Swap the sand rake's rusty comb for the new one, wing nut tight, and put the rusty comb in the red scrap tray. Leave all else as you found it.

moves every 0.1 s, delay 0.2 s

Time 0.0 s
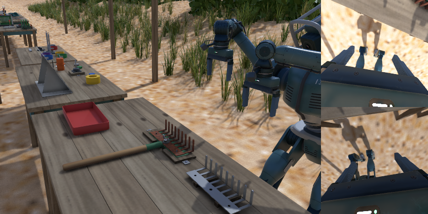C521 R567591578501600500443500582110e594544648 L589601502501600500444501583110e658558474

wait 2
B502497498
B505494496
B508490495
B510487493
B512485491
B514482490
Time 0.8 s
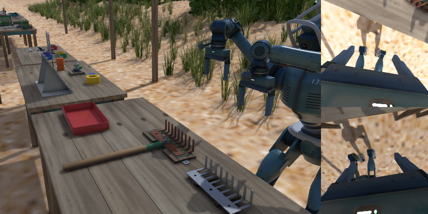C521 R562591582501600500445500583110e591544651 L583601504501600500445501583110e651558476

B516479488
B517476487
B519474485
B521472484
B523470483
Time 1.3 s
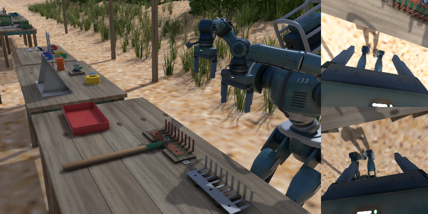C521 R549591592501600500449500586110e580544660 L566601514501600500449501586110e633558483

B525468482
B526466480
B527464479
B528463479
B528462479
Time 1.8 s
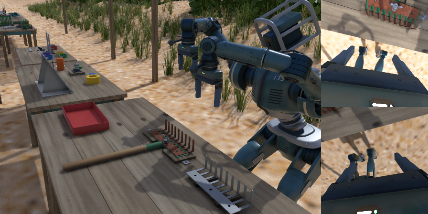C521 R529591609501600500455500589110e566544674 L541601530501600500455501589110e605558494

B529461478
B530460477
B530459477
B530459477
B530460478
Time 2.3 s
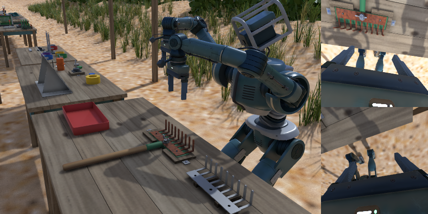C521 R507591631501600500462500593110e549544693 L512601551501600500463501593110e574558510

B530460478
B530460478
B529461478
B528463478
B527464479
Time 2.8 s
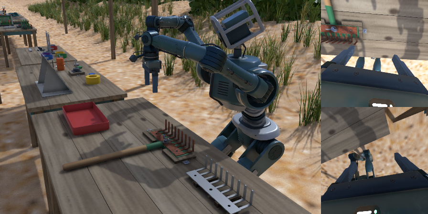C521 R487592655501600500470500595110e534544713 L485601575501600499471501596110e543558528

B526465480
B525467481
B523469482
B522471484
B520473485
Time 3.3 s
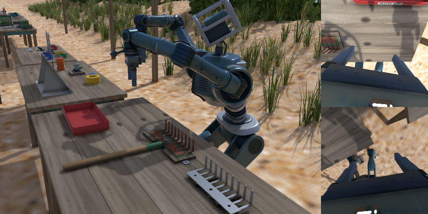C521 R472592677501600500478500597110e523544731 L464601597501600499478501598110e518558547

B519476486
B517478488
B515481489
B512484491
B510487492
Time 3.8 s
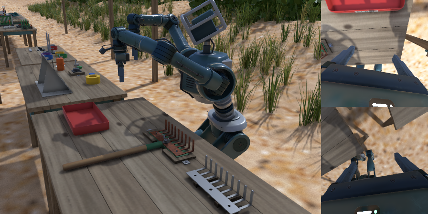C521 R462592693501600500482500598110e516544745 L450601613501600499483501599110e502558560

B508489494
B506492496
B503496498
hold
hold
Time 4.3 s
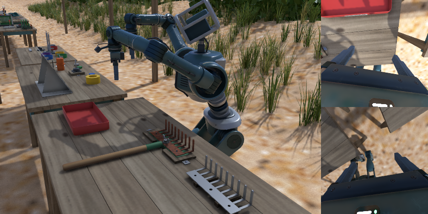C521 R458592699501600500484500599110e513544750 L445601620501600499485501599110e495558566

R500499500 L500499500
R500495500e500495500 L500495500e500495500
R500487500e500487500 L500487500e500487500
R500479500e500480500 L500479500e500480501
R500474500e500477499 L500474500e500477502
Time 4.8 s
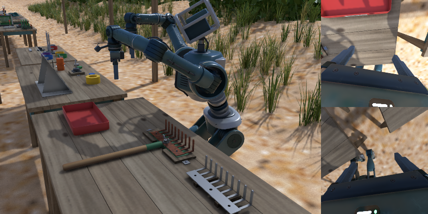C521 R458589699501600500484500599110e513541750 L445598620501600499485501599110e495556566

R500475500e500478499 L500475500e500478501
R500478500e500479499 L500478500e500479501
R500480500e500480500 L500481500e500480500
R500481500e500480500 L500481500e500480500
R500481500e500480500 L500481500e500480500
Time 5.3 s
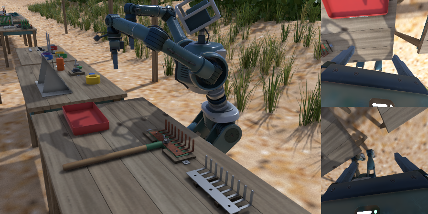C521 R458576699501600500484500599110e513530749 L445586620501600499485501599110e495544566

R500481500e500480500 L500481500e500480500
R500483500e500481501 L500483500e499481499
R500489500e499484502 L500488500e499484498
R500496500 L500495500
hold
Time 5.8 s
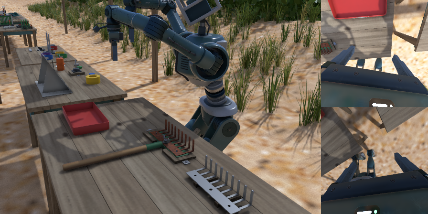C521 R458567699501600500484500599110e513519750 L445576620501600499485501599110e495534566

hold
hold
hold
L506502491500497500460
L512506481500493500460
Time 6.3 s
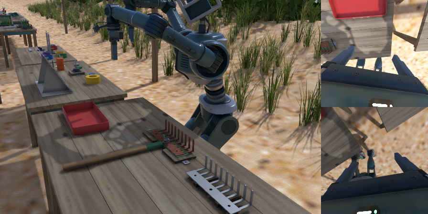C521 R458567699501600500484500599110e513519750 L445576620501600499485501599110e495534566

L518509469500489500460
L523511461500486500460
L526512457500485500460
L528513455500484500460e531505457
L528513455500484499464e534506459
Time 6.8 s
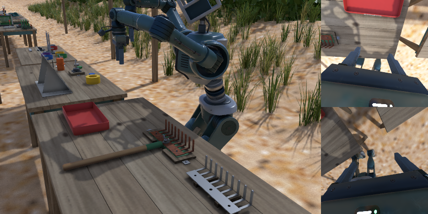C521 R458567699501600500484500599110e513519750 L455581603500600499465501594070e504535547

L528513455501484499500e535510461
L527513455500484500500e536513464
L527514454500483500500e538516467
L528513454500483499500
L528513454500484499500
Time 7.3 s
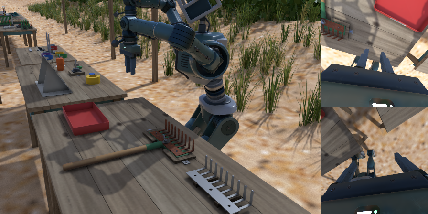C521 R458567699501600500484500599110e513519750 L470589578500600500438500578034e524541526

L527514455500484500500
L527514455499484500500
L528513455499484499500
L528513454500484499500
L527514454500484500500
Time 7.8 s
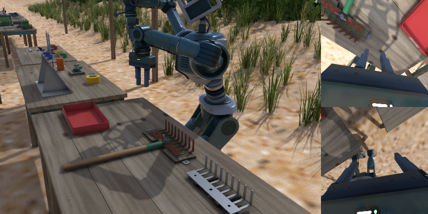C521 R458567699501600500484500599110e513519750 L485596554500600500417500556034e547556513

L527514455500484500500
L528514455499484500500
L527515456499484499500
L524521459500486499500e531529505
L520529465500488500500e526530507
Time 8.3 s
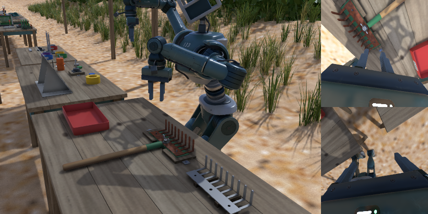C521 R458567699501600500484500599110e513519750 L499604529500600500404500528034e568574512

L514536476499491500500e522522507
L508537486499495500500e518511506
L504531493e512504504
L501522498
L500512500
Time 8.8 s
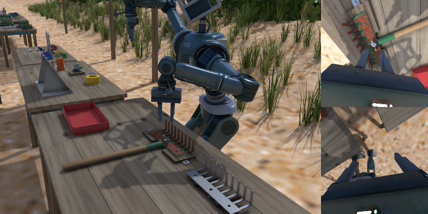C521 R458566699501600500484500599110e513519750 L506621518500600500401500515034e580584515

hold
L500500500500499500500
hold
hold
hold
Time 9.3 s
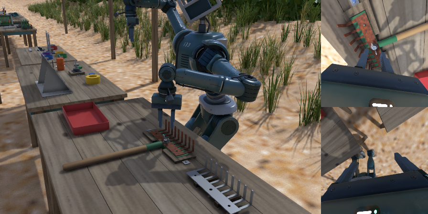C521 R458567699501600500484500599110e513519750 L506624517500600500401500514034e580584515

hold
L499499501
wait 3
L500510502
L500520504500500499500
L501525505
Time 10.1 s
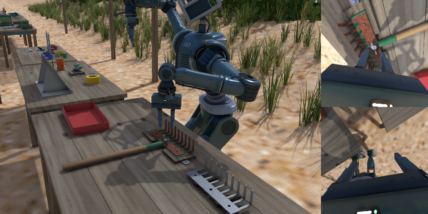C521 R458567699501600500484500599110e513519750 L506625518500600500401500514034e580584515

L500525504
L500523503
L500518501499497500500
L500509500500480500500e500502500
L500503500500462500500e500502500
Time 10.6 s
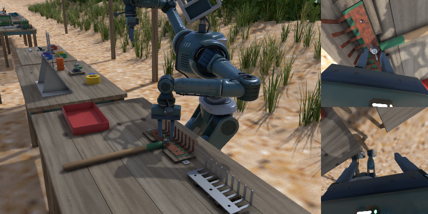C521 R458567699501600500484500599110e513519750 L506638520501600500401501512034e581583515

L500500499500454500500
L500499500500453500500
R500500500 L500499500500452500500
L500500500499452500500
L500500500499452500500
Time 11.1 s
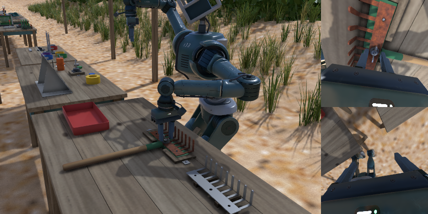C521 R458566699501600500484500599110e513519750 L506638520501600500422501437034e581583515

L500500500500452500500e499501500
L500500500500452500500
L500500500500451500500
L500500500500452500500e501501500
L499500499500456500500
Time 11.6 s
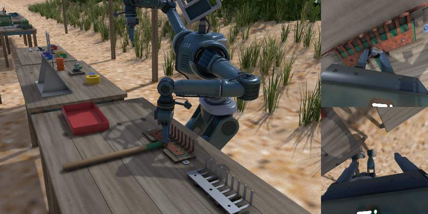C521 R458566699501600500484500599110e513519750 L506638520501600500501500400034e581582515

L495500494500474500500
L491500487500495500500
L488500481499507500500
L489500478499512501516
L498500477500514501500
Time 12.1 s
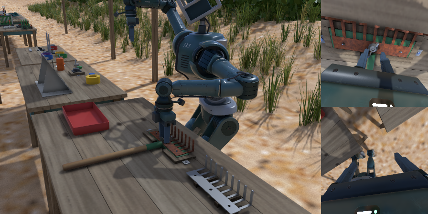C521 R458566699501600500484500599110e513519750 L503638515501600500535499406034e578581514

L509500479500515500500
L520500487500515500500e518513507
L525500496500515500500
L523500508500515500500
L517500518499515499500
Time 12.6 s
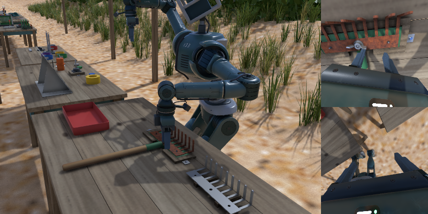C521 R458566699501600500484500599110e513519750 L508638507500600500509500400050e583584516

L503500523499515499500
L490500524500515500500
L477500519501515500500
L469500512501515500500
L467499500500515500500
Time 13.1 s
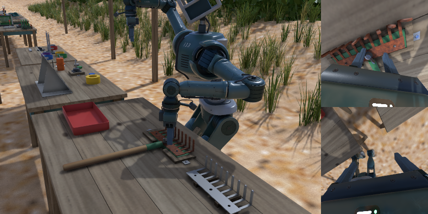C521 R458566699501600500484500599110e513519750 L508638517501600499481500402050e583583516

L472499490500514500500
L484500481500514500500
L497500477500514501500
L511499478500515501500
L521500484500515500500
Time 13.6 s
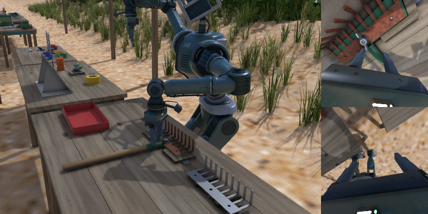C521 R458567699501600500484500599110e513519750 L497638512501600500455500411050e572577512

L524500495500515500500
L522500507500515500500
L514500519500515499500
L504500527500515499500
L491500529500515500500
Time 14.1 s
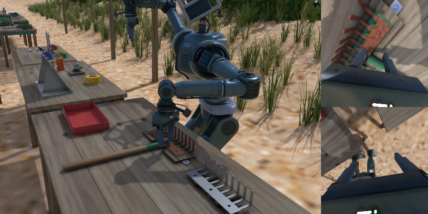C521 R458566699501600500484500599110e513519750 L506638510500600500434500425050e581581515

L480500526500515500500
L473500517500514500500
L472500506500514500500
L478499492500515500500
L485499481500515500500
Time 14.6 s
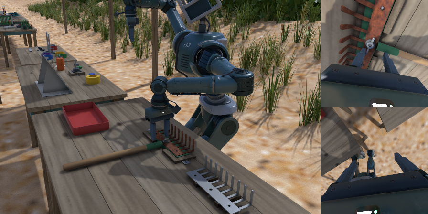C521 R458567699501600500484500599110e513519750 L497638522501600499414501448050e571576512

L497499475500514501500
L509500476500515501500
L519500484500515500500
L523500495500515500500e523513506
L522500510500515500500
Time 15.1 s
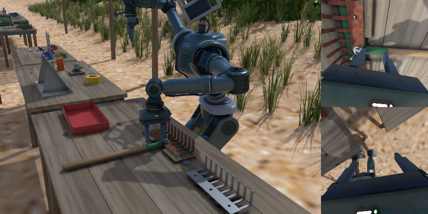C521 R458566699501600500484500599110e513519750 L497637512501600500403501474050e572576512

L518500522500515499500
L509500530500515499500
L497500533500515500500
L486500528500515500500
L479500518500515500500
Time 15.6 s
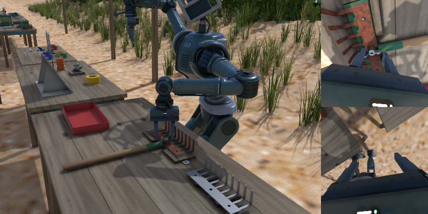C521 R458566699501600500484500599110e513519750 L504637523500600500400500502050e578579514

L477500503500514500500
L478499491501514500500
L486499480500515500500
L496500475500515500500
L508500477500515501500
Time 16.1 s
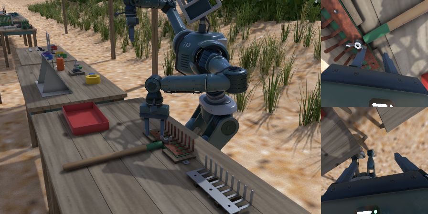C521 R458567699501600500484500599110e513519750 L494637524501600500404501529050e567575511

L518500485500515500500
L525500498500515500500e526513506
L527500510500514500500e527514507
L523500520499514500500e521513507
L517500525500513499500
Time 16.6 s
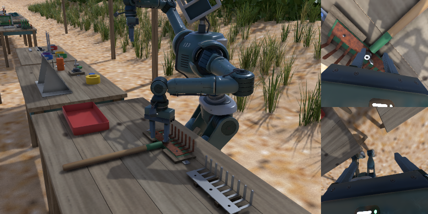C521 R458567699501600500484500599110e513519750 L502637519500600500416500554050e578580514

L507500523500510499500
L500500515500508499500
L498500499
L499500486
L500500486
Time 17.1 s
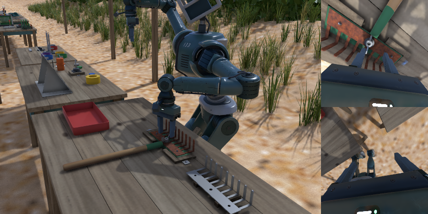C521 R458567699501600500484500599110e513519750 L506637527501600499427501568050e580581514

hold
hold
hold
L499500493500500500479
L499500488
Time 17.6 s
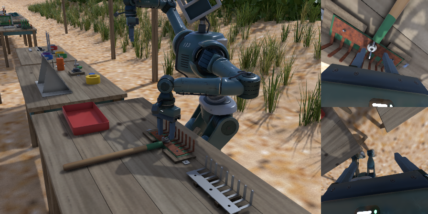C521 R458566699501600500484500599110e513519750 L506637523501600500427501568050e581581515

L500500490
hold
hold
hold
hold
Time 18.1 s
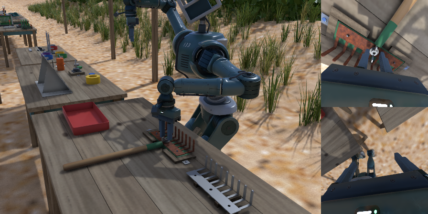C521 R458566699501600500484500599110e513519750 L506637520501600500427501568029e581581515

hold
L500501500500501501500
L500503500500503501500
L501505501500504500500
L501505501500504500500
L500503500500503500500
hold
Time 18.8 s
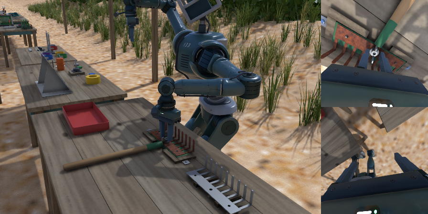C521 R458566699501600500484500599110e513519750 L506639520500600500430501572029e581581515

hold
L500500500500500500471
hold
hold
hold
hold
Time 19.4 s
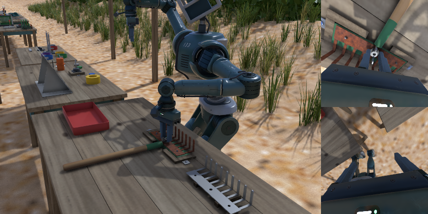C521 R458566699501600500484500599110e513519750 L506639520501600500431501572018e581581515

hold
L500500500500497500500
L500500500500481500500
L500500500500464500500e501502500
L500500500500455501500
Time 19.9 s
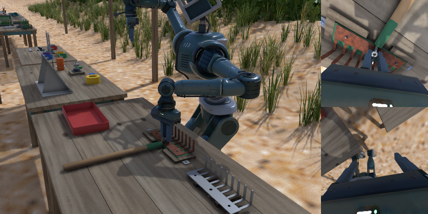C521 R458566699501600500484500599110e513519750 L506639520501600500423501564017e581581515

L500500500500454501500
L500500501500454500500e500501500
L500500501501453500500
L500500500501454501500
L500500500500454500500e502504501
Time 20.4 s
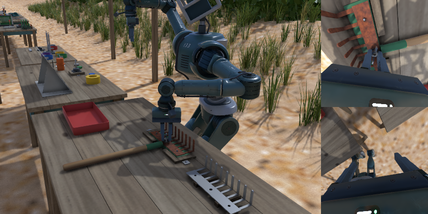C521 R458566699501600500484500599110e513519750 L507639520501600500401501485017e581581515

L500500500500454500500
L500500500500453500500
L500500500500453500500
L499500500500457500500
L500499500500473500500e499502500
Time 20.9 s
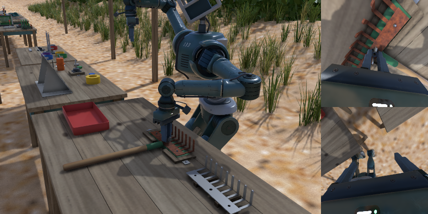C521 R458566699501600500484500599110e513519750 L507639520501600500440500420017e582582515

L500497500
L500495500
L500494500
L500495501
L500495501
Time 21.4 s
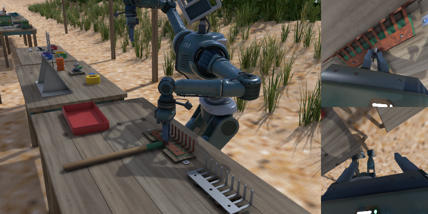C521 R458566699501600500484500599110e513519750 L506637520501600500469500405017e581582515

L500496500
hold
hold
hold
L497497491500501500500
L493493482500503500500
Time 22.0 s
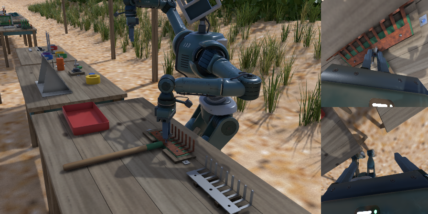C521 R458566699501600500484500599110e513519750 L507636520501600500469500405017e581582515

L489495471500506500500
L485499462500508501500
L484502458500508501500
L485504460499507501500
L489514470499506500500
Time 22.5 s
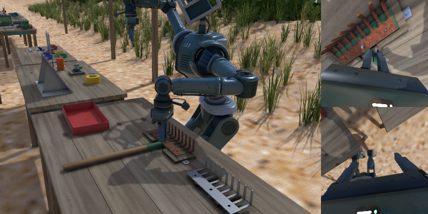C521 R458566699501600500484500599110e513519750 L501634506500600501460501408017e575578513

L494523482
L498523493
L499517498
L500508500
hold
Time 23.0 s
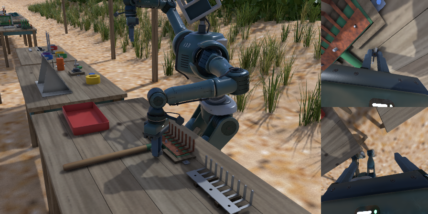C521 R458566699501600500484500599110e513519750 L497643495500600500454500411017e569576512

L500501501
L500501501500501500500
hold
L500501500500500500500
L500501500500500500513
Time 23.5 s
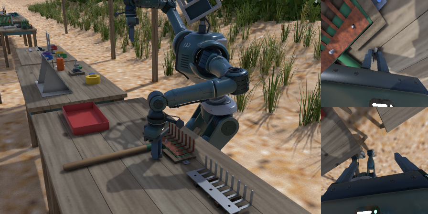C521 R458566699501600500484500599110e513519750 L497644495500600500453500412017e569576512

hold
hold
hold
L500498500
L500488500
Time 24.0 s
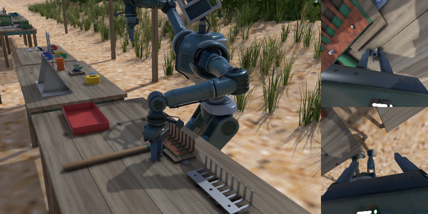C521 R458566699501600500484500599110e513519750 L497644495500600500453500412030e569576512

L500476500
L502465502500501500500
L504460506500503500500
L511465516500508500500
L518475526500514500500e518511505
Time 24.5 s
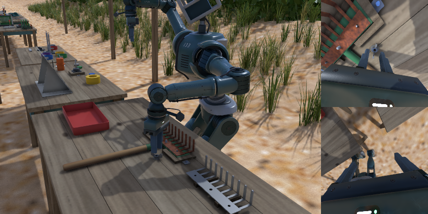C521 R458566699501600500484500599110e513519750 L497633496500600500452499412030e572576512

L523488531500517500500e522516507
L524498534501519499500e523516508
L524502535501519499500e523515509
L524502535500519500500
L523501533500518500500
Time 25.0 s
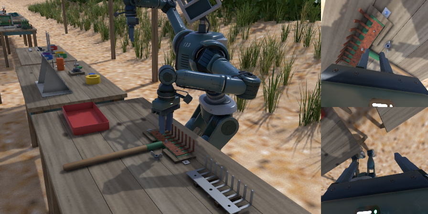C521 R458566699501600500484500599110e513519750 L508624510500600500430500429030e583584516

L520502529501516499500e519502508
L516502522501513499500e515495506
L511501516500509500500e511494505
L505500508500504500500e505494502
Le501497500
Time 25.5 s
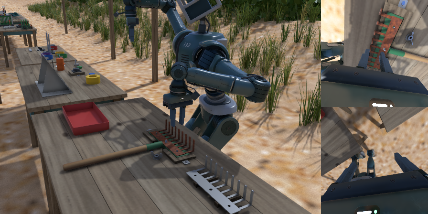C521 R458567699501600500484500599110e513519750 L519624525500600500412500452030e593585520

L500500500
hold
L500502500
L500510500
L501518500500500499500
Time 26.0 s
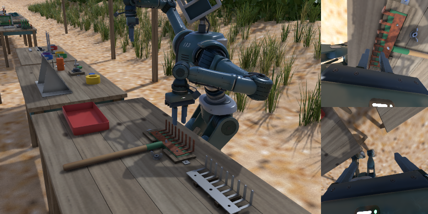C521 R458566699501600500484500599110e513519750 L519624526500600500411500454030e593584520

L501525500
L500528500
L500524500
L500517500e502503501
L500509500e500504501
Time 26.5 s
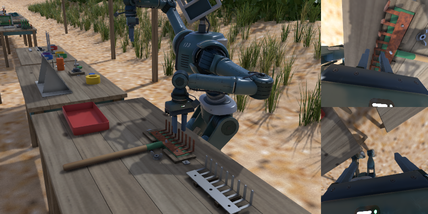C521 R458566699501600500484500599110e513519750 L520636527501600500411501454030e594583521

Le499500500
hold
L500499500500500500470
hold
hold
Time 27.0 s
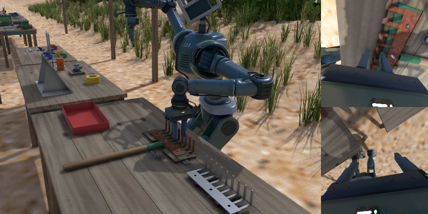C521 R458567699501600500484500599110e513519750 L520639527501600500411500454030e594583521

hold
hold
hold
hold
hold
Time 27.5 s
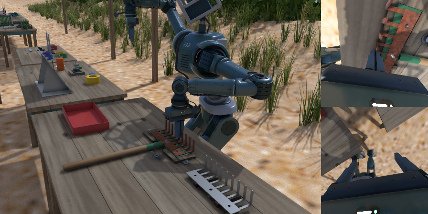C521 R458566699501600500484500599110e513519750 L520639527501600500411500454003e594583521

L500494500
L500486500
L500476500
L498469502500500500500
L487468508e482499491
L474473514
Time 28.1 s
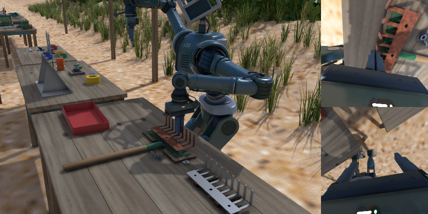C521 R458566699501600500484500599110e513519750 L520632527501600500411501454003e594583521

L462484520500501500500
L456494525
L454499527
L453500527
L453501527
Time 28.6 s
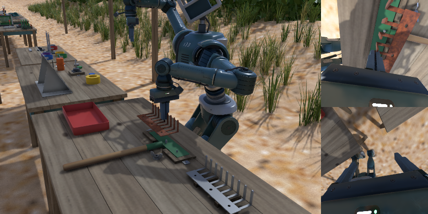C521 R458567699501600500484500599110e513519750 L500623538502600500411502455003e570574512

L453500526
L453500526500501502500
L453500526
L454500526
L453499526e449490519
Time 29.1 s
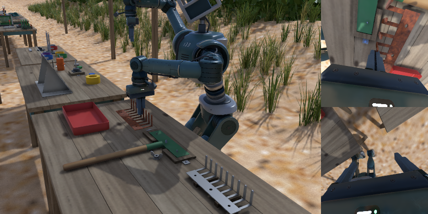C521 R458566699501600500484500599110e513519750 L475624552501600500411501455003e539565513

L453499526e451490523
L453499526e453493526
L454500526500501501500e456496528
L453500526e458499531
L453500526e461499534
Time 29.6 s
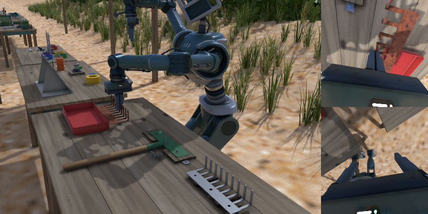C521 R458566699501600500484500599110e513519750 L450624567501600501410502456003e513561526

L454499526
L457499523
L462500520
L471500515
L480499510
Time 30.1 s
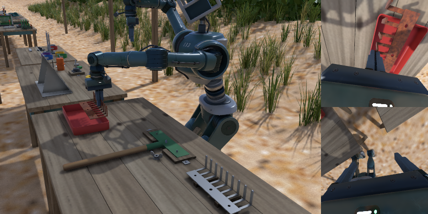C521 R458567699501600500484500599110e513519750 L427625581501600501410502456003e493563547

L490499504
hold
hold
hold
L500498499499501501500
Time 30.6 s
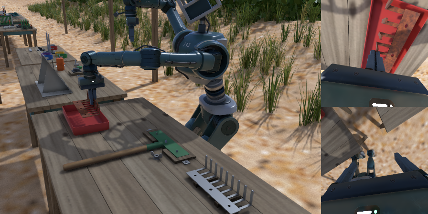C521 R458566699501600500484500599110e513519750 L422625584501600501410501456003e490564552

hold
L500503500
L500512500
L499521499500500501500
L499527499499501501500
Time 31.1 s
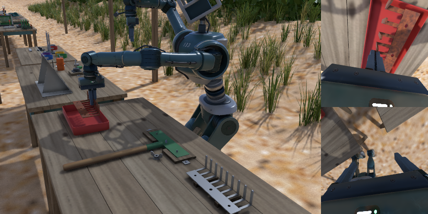C521 R458566699501600500484500599110e513519750 L422627584500600500410500457003e490565552

L500527500
L500523500
L500517500500500501500
L500511500
L500505500
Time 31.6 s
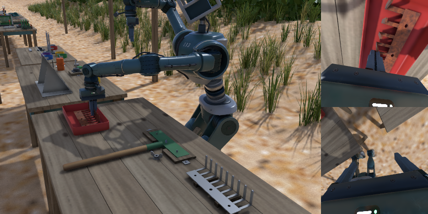C521 R458567699501600500484500599110e513519750 L421639583500600499409500458003e489570553

hold
hold
L500501500500500500527
hold
hold
hold
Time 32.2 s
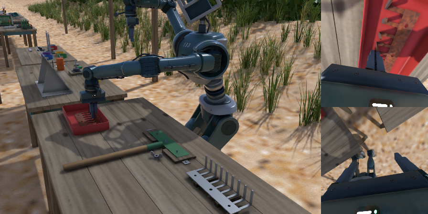C521 R458566699501600500484500599110e513519750 L421642583499600500409499458007e489572553

hold
hold
L500494500
L500484500
L502472499
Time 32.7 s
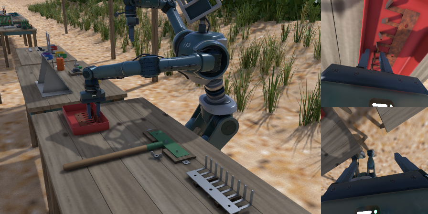C521 R458566699501600500484500599110e513519750 L421642583499600499409499458030e489571553

L505463496
L512464487
L523473477
L531484468
L535494464501499500500
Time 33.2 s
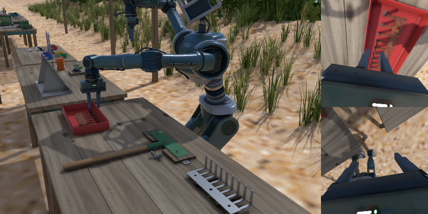C521 R458567699501600500484500599110e513519750 L425626580499600499409499458030e495563544

L537499462e536496463
L538501462
L538501462
L538501462
L538501461
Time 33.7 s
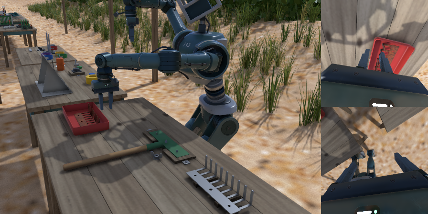C521 R458567699501600500484500599110e513519750 L444623560498600500410499457030e515562525

L538501462
L538501462500499499500
L537501462
L537501462
L537500462
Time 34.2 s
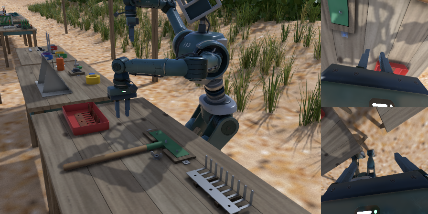C521 R458566699501600500484500599110e513519750 L465623539499600500410499456030e539566513

L537500462
L538501462
L538501461
L537501462
L537501462499499499500
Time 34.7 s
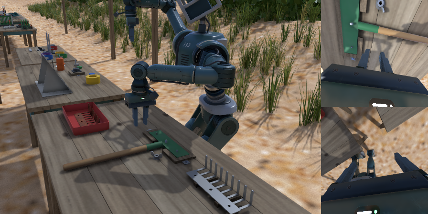C521 R458566699501600500484500599110e513519750 L485624518499600500410499456030e563572511

L538501462e532512507
L538501462e529514507
L537501462e524513507
L537501462500499500500
L537500462
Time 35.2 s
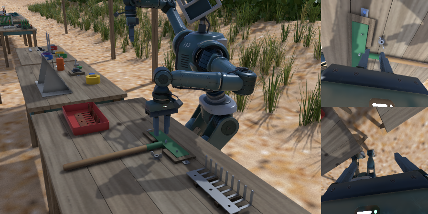C521 R458567699501600500484500599110e513519750 L505624497499600500410499456030e580579514

L538501462
L538501462
L537501462e507505503
L537500462
L537501462
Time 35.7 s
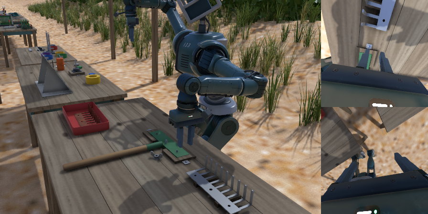C521 R458566699501600500484500599110e513519750 L525624476499600500411499455030e588582517

L538501461
L536500463500499499500
L532500467e491499497
L526501473e491498497
L519501480e493496498
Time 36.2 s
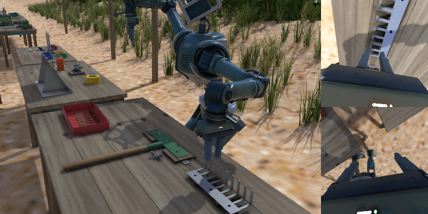C521 R458566699501600500484500599110e513519750 L545624456499600501411500454030e587581517

L511500487e494498499
Le497500500
hold
hold
hold
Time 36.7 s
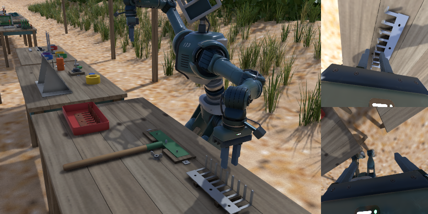C521 R458567699501600500484500599110e513519750 L552625448500600501411500454030e584580516

L499508499
L498518498499500499500
L497524498
L498526499
L499522499
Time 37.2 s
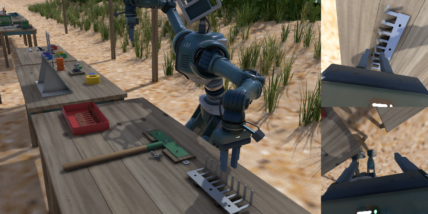C521 R458566699501600500484500599110e513519750 L551630448501600500411500454030e584580516

L499516500
L500508500
hold
L500500500
L500500500500500500470
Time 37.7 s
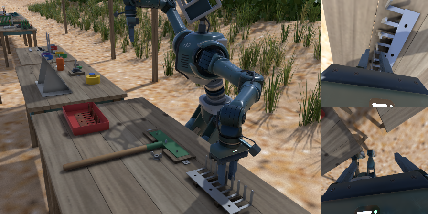C521 R458566699501600500484500599110e513519750 L551638447501600500411500454030e584580515

hold
hold
hold
hold
hold
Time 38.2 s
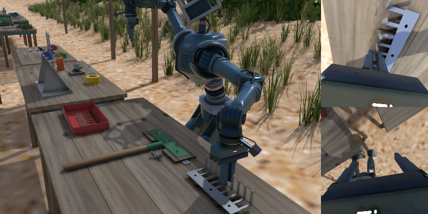C521 R458566699501600500484500599110e513519750 L551638447501600500411500454004e584580515

hold
hold
L500490500
L499480501
L496473507
L492473516e511505505
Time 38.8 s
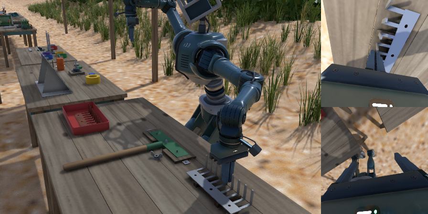C521 R458566699501600500484500599110e513519750 L551636447501600500411501454003e584580515

L486482530
L479493542
L477499549e521509511
L475500551e517509510
L475501551e512509508
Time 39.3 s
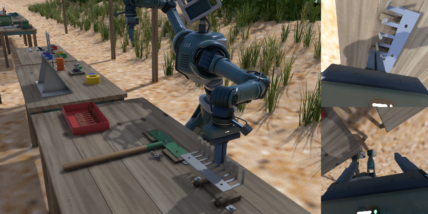C521 R458566699501600500484500599110e513519750 L544627462501600499411501454003e593583520

L476501550e510506507
L475501550e506502504
L475501551e503495501
L475500551e501492499
L476500550e497493497
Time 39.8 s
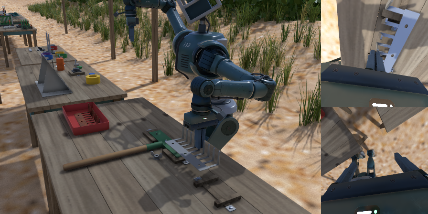C521 R458566699501600500484500599110e513519750 L532628489501600499411500454003e598585523

L477500547e492497495
L479501542e490499494
L483501533
L489500523
L495499512
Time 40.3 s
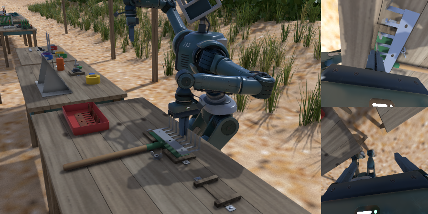C521 R458566699501600500484500599110e513519750 L521629512501600499411500454003e595583521

hold
hold
hold
L500503507
L501507514
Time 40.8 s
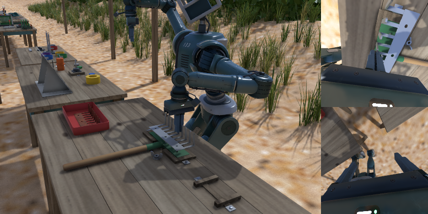C521 R458566699501600500484500599110e513519750 L518629518501600500411501454003e593582520

L502509518
L502510518500501501500
L502512513
L501512506e500502501
L500510502e501503501
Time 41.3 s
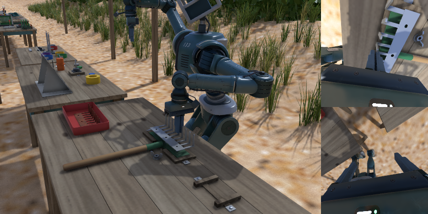C521 R458566699501600500484500599110e513519750 L519634526501600499411500455003e594582520

L500508501
L500506500
L500505500
L500503500
hold
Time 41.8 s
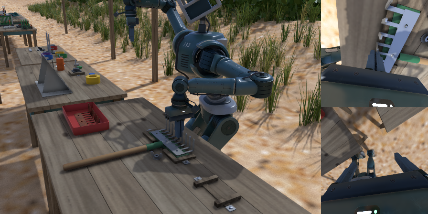C521 R458566699501600500484500599110e513519750 L520639526500600500411500455003e595582521

hold
L500499500
hold
hold
hold
L500500500500500500521
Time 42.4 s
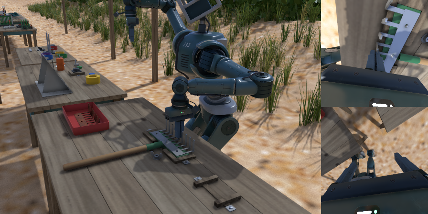C521 R458567699501600500484500599110e513519750 L520639526500600500411500455003e595582521

hold
hold
hold
hold
L499492500
L499481500
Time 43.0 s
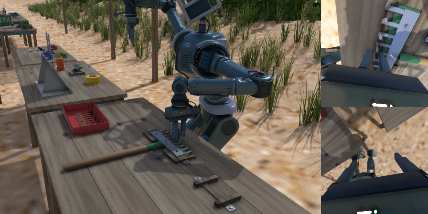C521 R458566699501600500484500599110e513519750 L520639526500600500411500455024e594582520

L498470498500498500500
L495463494500496500500
L489472485500492500500
L483487476500487500505e480497491
L479497471500484500500e480497491
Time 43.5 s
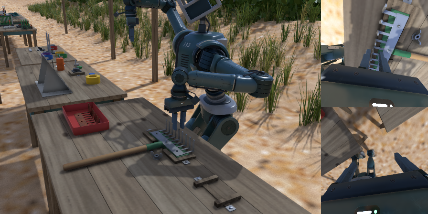C521 R458566699501600500484500599110e513519750 L518625524500600499413500451024e591581519

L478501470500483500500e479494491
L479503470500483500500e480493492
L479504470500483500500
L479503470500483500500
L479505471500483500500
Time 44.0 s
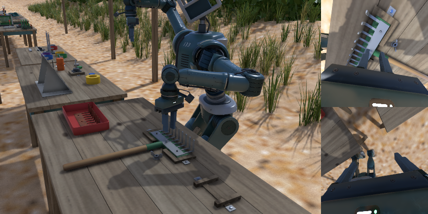C521 R458567699501600500484500599110e513519750 L507625509501600500431500427029e580578514

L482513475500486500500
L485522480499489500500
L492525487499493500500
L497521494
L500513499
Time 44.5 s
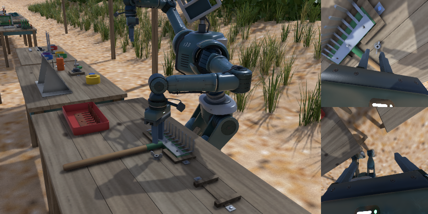C521 R458566699501600500484500599110e513519750 L497632496501600500453501412029e570574512

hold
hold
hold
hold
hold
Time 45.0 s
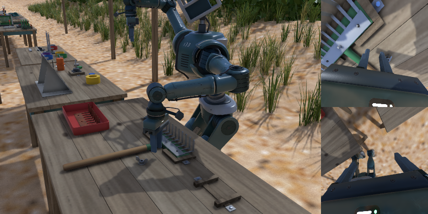C521 R458566699501600500484500599110e513519750 L497636495501600500453500412029e570574512

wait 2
L493500494
L484500488500500501500
L477499483
L475499482
L478499484
L484499489
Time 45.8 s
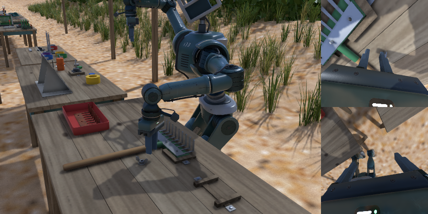C521 R458566699501600500484500599110e513519750 L489636490500600500453500412029e559572511

L492499494
hold
hold
L500500500
L500501500
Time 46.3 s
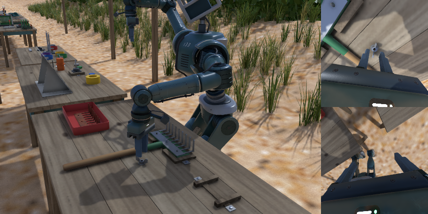C521 R458566699501600500484500599110e513519750 L484636486500600500453500412029e554571511

L499507500
L499513501500499501500
L499516500
L500515500499500500500
L500511500
L500507500
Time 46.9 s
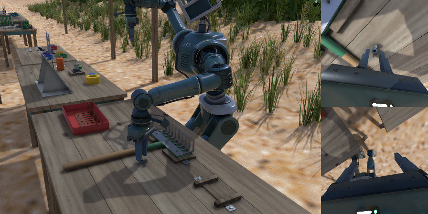C521 R458566699501600500484500599110e513519750 L483641486499600500454500411029e553572511

hold
L500501500
L499500500500500500471
hold
L500500500
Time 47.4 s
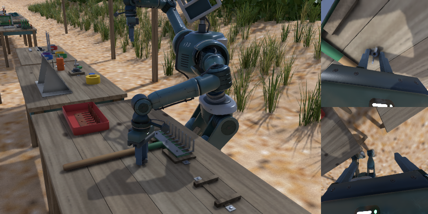C521 R458566699501600500484500599110e513519750 L483644486499600500454499411029e553572511

hold
hold
hold
L500491500
L501481501
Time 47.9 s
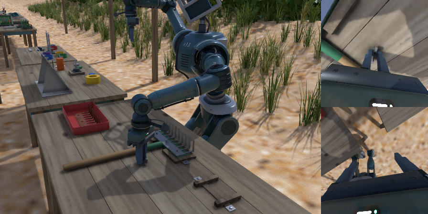C521 R458566699501600500484500599110e513519750 L483644486500600500454499411017e553572511

L506476507500498500500
L511477515501496500500
L518486523501494500500
L522496528500492500500
L525501531500491499500
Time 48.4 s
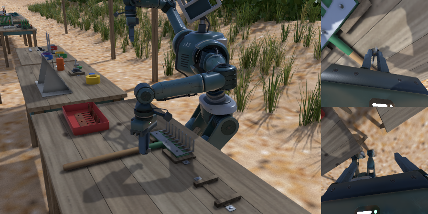C521 R458566699501600500484500599110e513519750 L488634492499600500459499409017e561572511

L525501532501491499500
L523501530501492500500e526509506
L521502528501492500500e523511506
L517501522501494500500e516506504
L512501515501496499500e510502503
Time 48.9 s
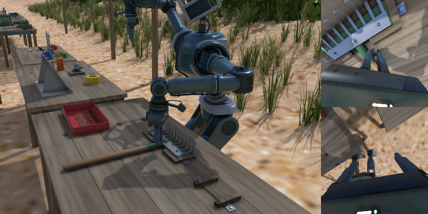C521 R458567699501600500484500599110e513519750 L501634508499600499474499403017e576577513

L506501507500498499500
L501500502
hold
hold
L502501506
L504502513
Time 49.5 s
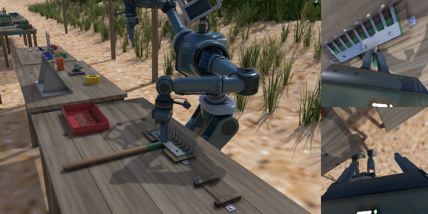C521 R458566699501600500484500599110e513519750 L504635512500600500477500403017e579577514

L505502517501500500500
L505503517
L504505512
L502506507500501499500
L501505503500507500500
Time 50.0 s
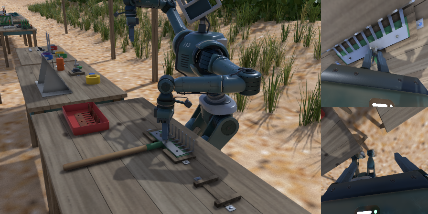C521 R458566699501600500484500599110e513519750 L506636519500600500478500403017e582578515

L500503501500513500500
L500502500500515500500
L500502500500516500500
L500503500500516500500
L500503500500516500500
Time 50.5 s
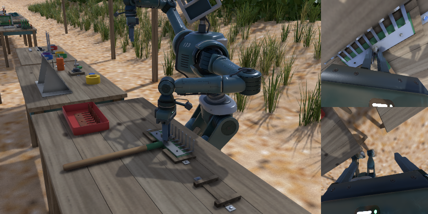C521 R458566699501600500484500599110e513519750 L506638520500600500460500408017e581577514

L500503500500516500500e500502500
L500502500500518500500
L500502500500531500500
L500502500500546500500
L500502500500553500500e500503501
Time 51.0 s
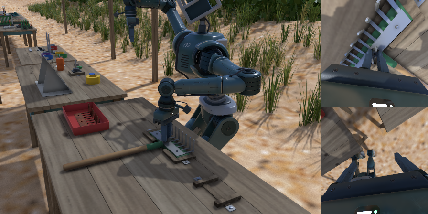C521 R458567699501600500484500599110e513519750 L506639520500600500431500427017e581577514

L500502500500554500500
L500502500500554500500
L500502499500554500500
L500502499500554500500
L500502499500554500500e500500500
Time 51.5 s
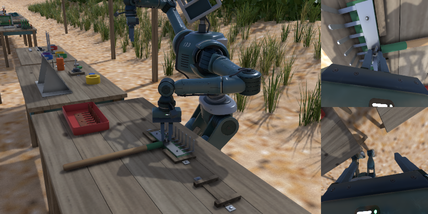C521 R458567699501600500484500599110e513519750 L507639520501600500401501516017e581577514

L499502500500554500500
L499502500500550501500
L499502500501532501500
hold
L499502500500502500500
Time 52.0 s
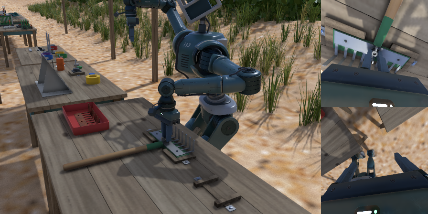C521 R458566699501600500484500599110e513519750 L507639520500600500455500589017e581577514

hold
hold
L500500500500500500500
hold
hold
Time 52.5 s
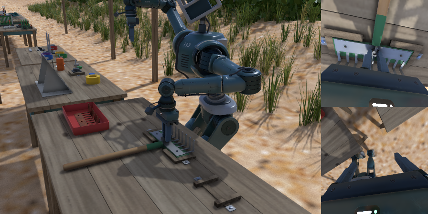C521 R458566699501600500484500599110e513519750 L507639520501600500459500591017e581577514

hold
L499500500500500500533
hold
hold
hold
hold
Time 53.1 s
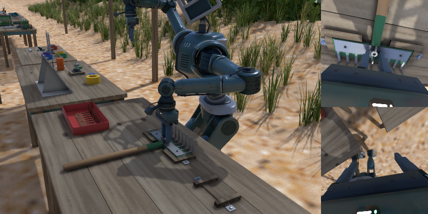C521 R458566699501600500484500599110e513519750 L506639520501600500459500591035e581577514

hold
hold
L499498501500499500500
L498496503
L493496502500498500500
L487498499500496500500
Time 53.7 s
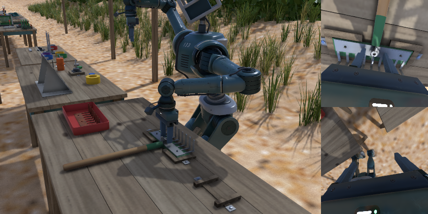C521 R458566699501600500484500599110e513519750 L506638520501600500459500591050e581576514

L481500500500493500500
L477500503500491500500
L480500510500489500500
L487500518500488500500
L499500523500488501500
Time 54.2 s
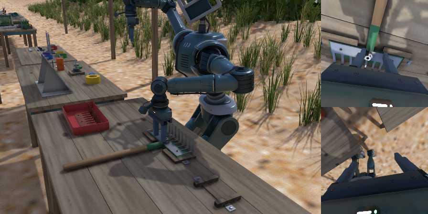C521 R458566699501600500484500599110e513519750 L497638522501600500448500586050e571575512

L509500523500488501500
L518500516500488500500
L523500508500488500500
L523501495500488500500
L518501483501488500500
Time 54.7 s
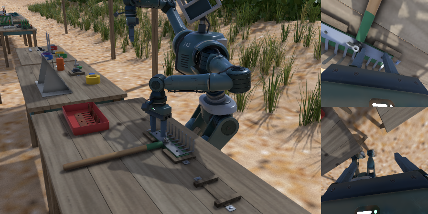C521 R458566699501600500484500599110e513519750 L501638531500600500430500572050e575575513

L507501475501487499500
L496500470500487499500
L484500472499488500500
L476500478499488500500
L474500491500488500500
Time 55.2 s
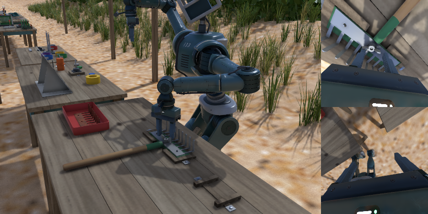C521 R458566699501600500484500599110e513519750 L505638521501600501415500553050e578575513

L476500504500488500500
L483500515500488501500
L492500523500488501500
L503500524500488500500
L513500521500488500500
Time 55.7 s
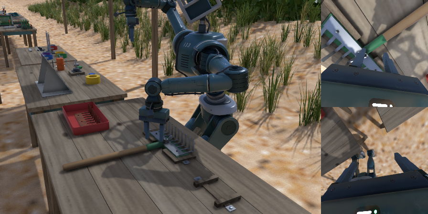C521 R458566699501600500484500599110e513519750 L494638521500600500406500533050e568574511

L520500512500488500500
L523500500500488500500e525505505
L521501486500488500500e525506506
L516501475501488499500e520506506
L506500469501488499500
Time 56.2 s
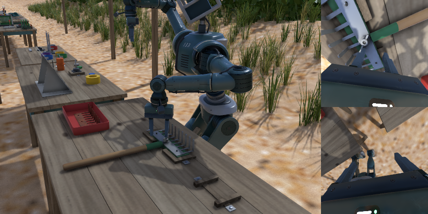C521 R458567699501600500484500599110e513519750 L502638527500600500401500511049e577576513

L496501468500488500500
L486501475499488500500
L479500486499488500500
L477500499500488500500
L479500511500488500500
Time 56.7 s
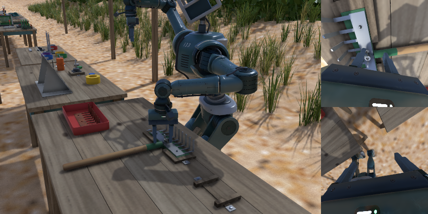C521 R458566699501600500484500599110e513519750 L501638513501600500401501488050e574575512

L487500521500488500500
L496500526500488500500
L507500523500487501500
L517500515500488500500
L524500503500488500500
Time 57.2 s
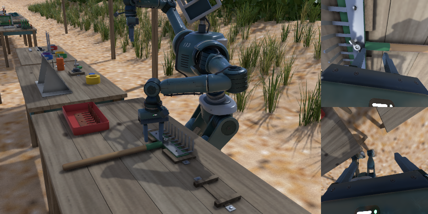C521 R458566699501600500484500599110e513519750 L494639521501600500406501466050e569574512

L526500492500488500500
L523501480500487500500
L517501472500487499500e516504505
L506501470500488499500e505504502
L494500474500488500500
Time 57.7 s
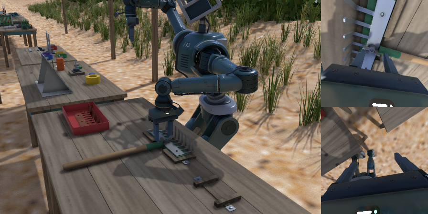C521 R458567699501600500484500599110e513519750 L505639518500600500417500445050e581576514

L483500484500488500500
L477500494500488500500
L477500507500488500500
L480500517499488500500
L490500522499488501500
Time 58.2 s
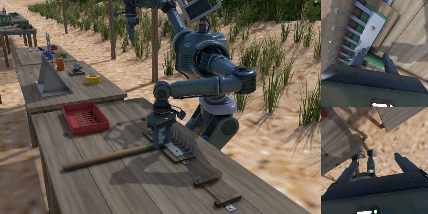C521 R458566699501600500484500599110e513519750 L500639509501600501430501429050e575576513

L501500523500488501500
L513500518501489500500
L521500512501489500500
L522500504500491500500
L519500497500493500485
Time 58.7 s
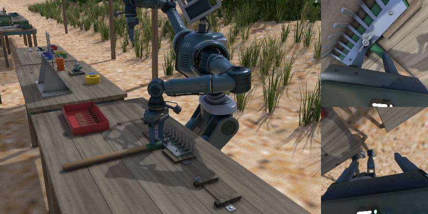C521 R458566699501600500484500599110e513519750 L499639519500600500448500414049e575575513

L513501498
L508501502500498499500
L503501503
L501500502500500500500
hold
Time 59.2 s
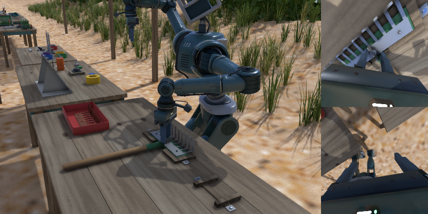C521 R458566699501600500484500599110e513519750 L506639520501600500457500410035e581576514

hold
L499499500500507500500
L499498501500516500500
L499499501500529500500e499502500
L500500500500541500500
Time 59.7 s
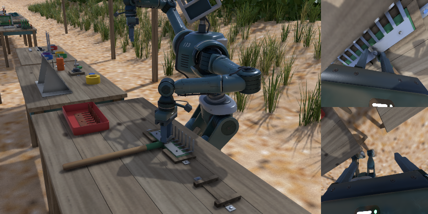C521 R458566699501600500484500599110e513519750 L506639520500600500450500413035e581576514

L500500500500548500500
L500499500500549500500
L500500500500548500500e499502501
L500500500500547500500
L500500500500539500500
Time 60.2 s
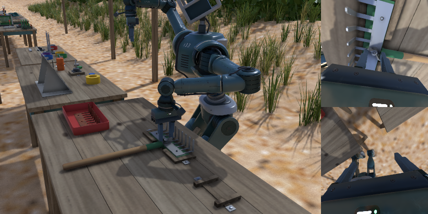C521 R458566699501600500484500599110e513519750 L506638520500600500403500474035e581576514

L500500500500531500500
L500500500500527500500
L500500500500526500500
L500500500500520500500
L500500500500514500500
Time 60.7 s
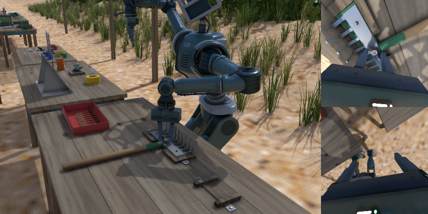C521 R458566699501600500484500599110e513519750 L506638520500600500407500536036e581576514

L500500500500500500500
L500500500500496500500
hold
hold
hold
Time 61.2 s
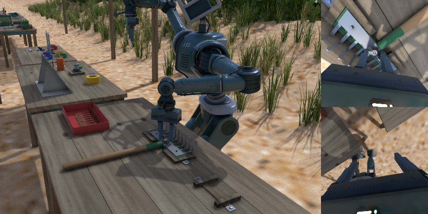C521 R458566699501600500484500599110e513519750 L506638520500600500410500544035e581576514

L500490500500498500510
L500479500500495500500
L500470500500494500500
L502466500500493500500
L507465496500493500500
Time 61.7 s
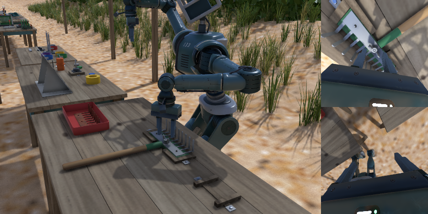C521 R458566699501600500484500599110e513519750 L506631520500600500408500539045e581576514

L514466491500494500540
L523470486500496500540e518509507
L530476482500498500540e521510509
L532480481501500500540e522502510
L530482483500500499539e522494510
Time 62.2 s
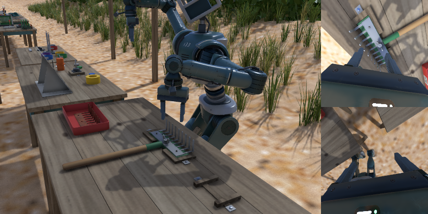C521 R458567699501600500484500599110e513519750 L515614514500600500405500530071e589578517

L523486487e516491508
L515491490e513491506
L507495495
L502498498
hold
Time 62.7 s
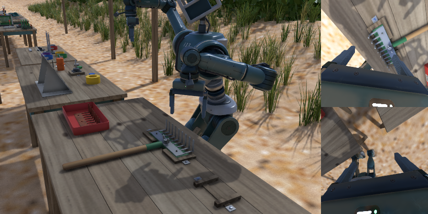C521 R458567699501600500484500599110e513519750 L526607508500600500405500530110e597575521

hold
hold
hold
hold
hold
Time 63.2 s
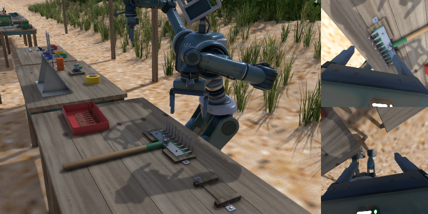C521 R458566699501600500484500599110e513519750 L526607508500600500405500530110e597575521

hold
hold
hold
hold
hold
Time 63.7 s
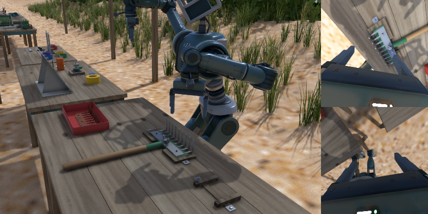C521 R458566699501600500484500599110e513519750 L526607508500600500405500530110e597575521

done
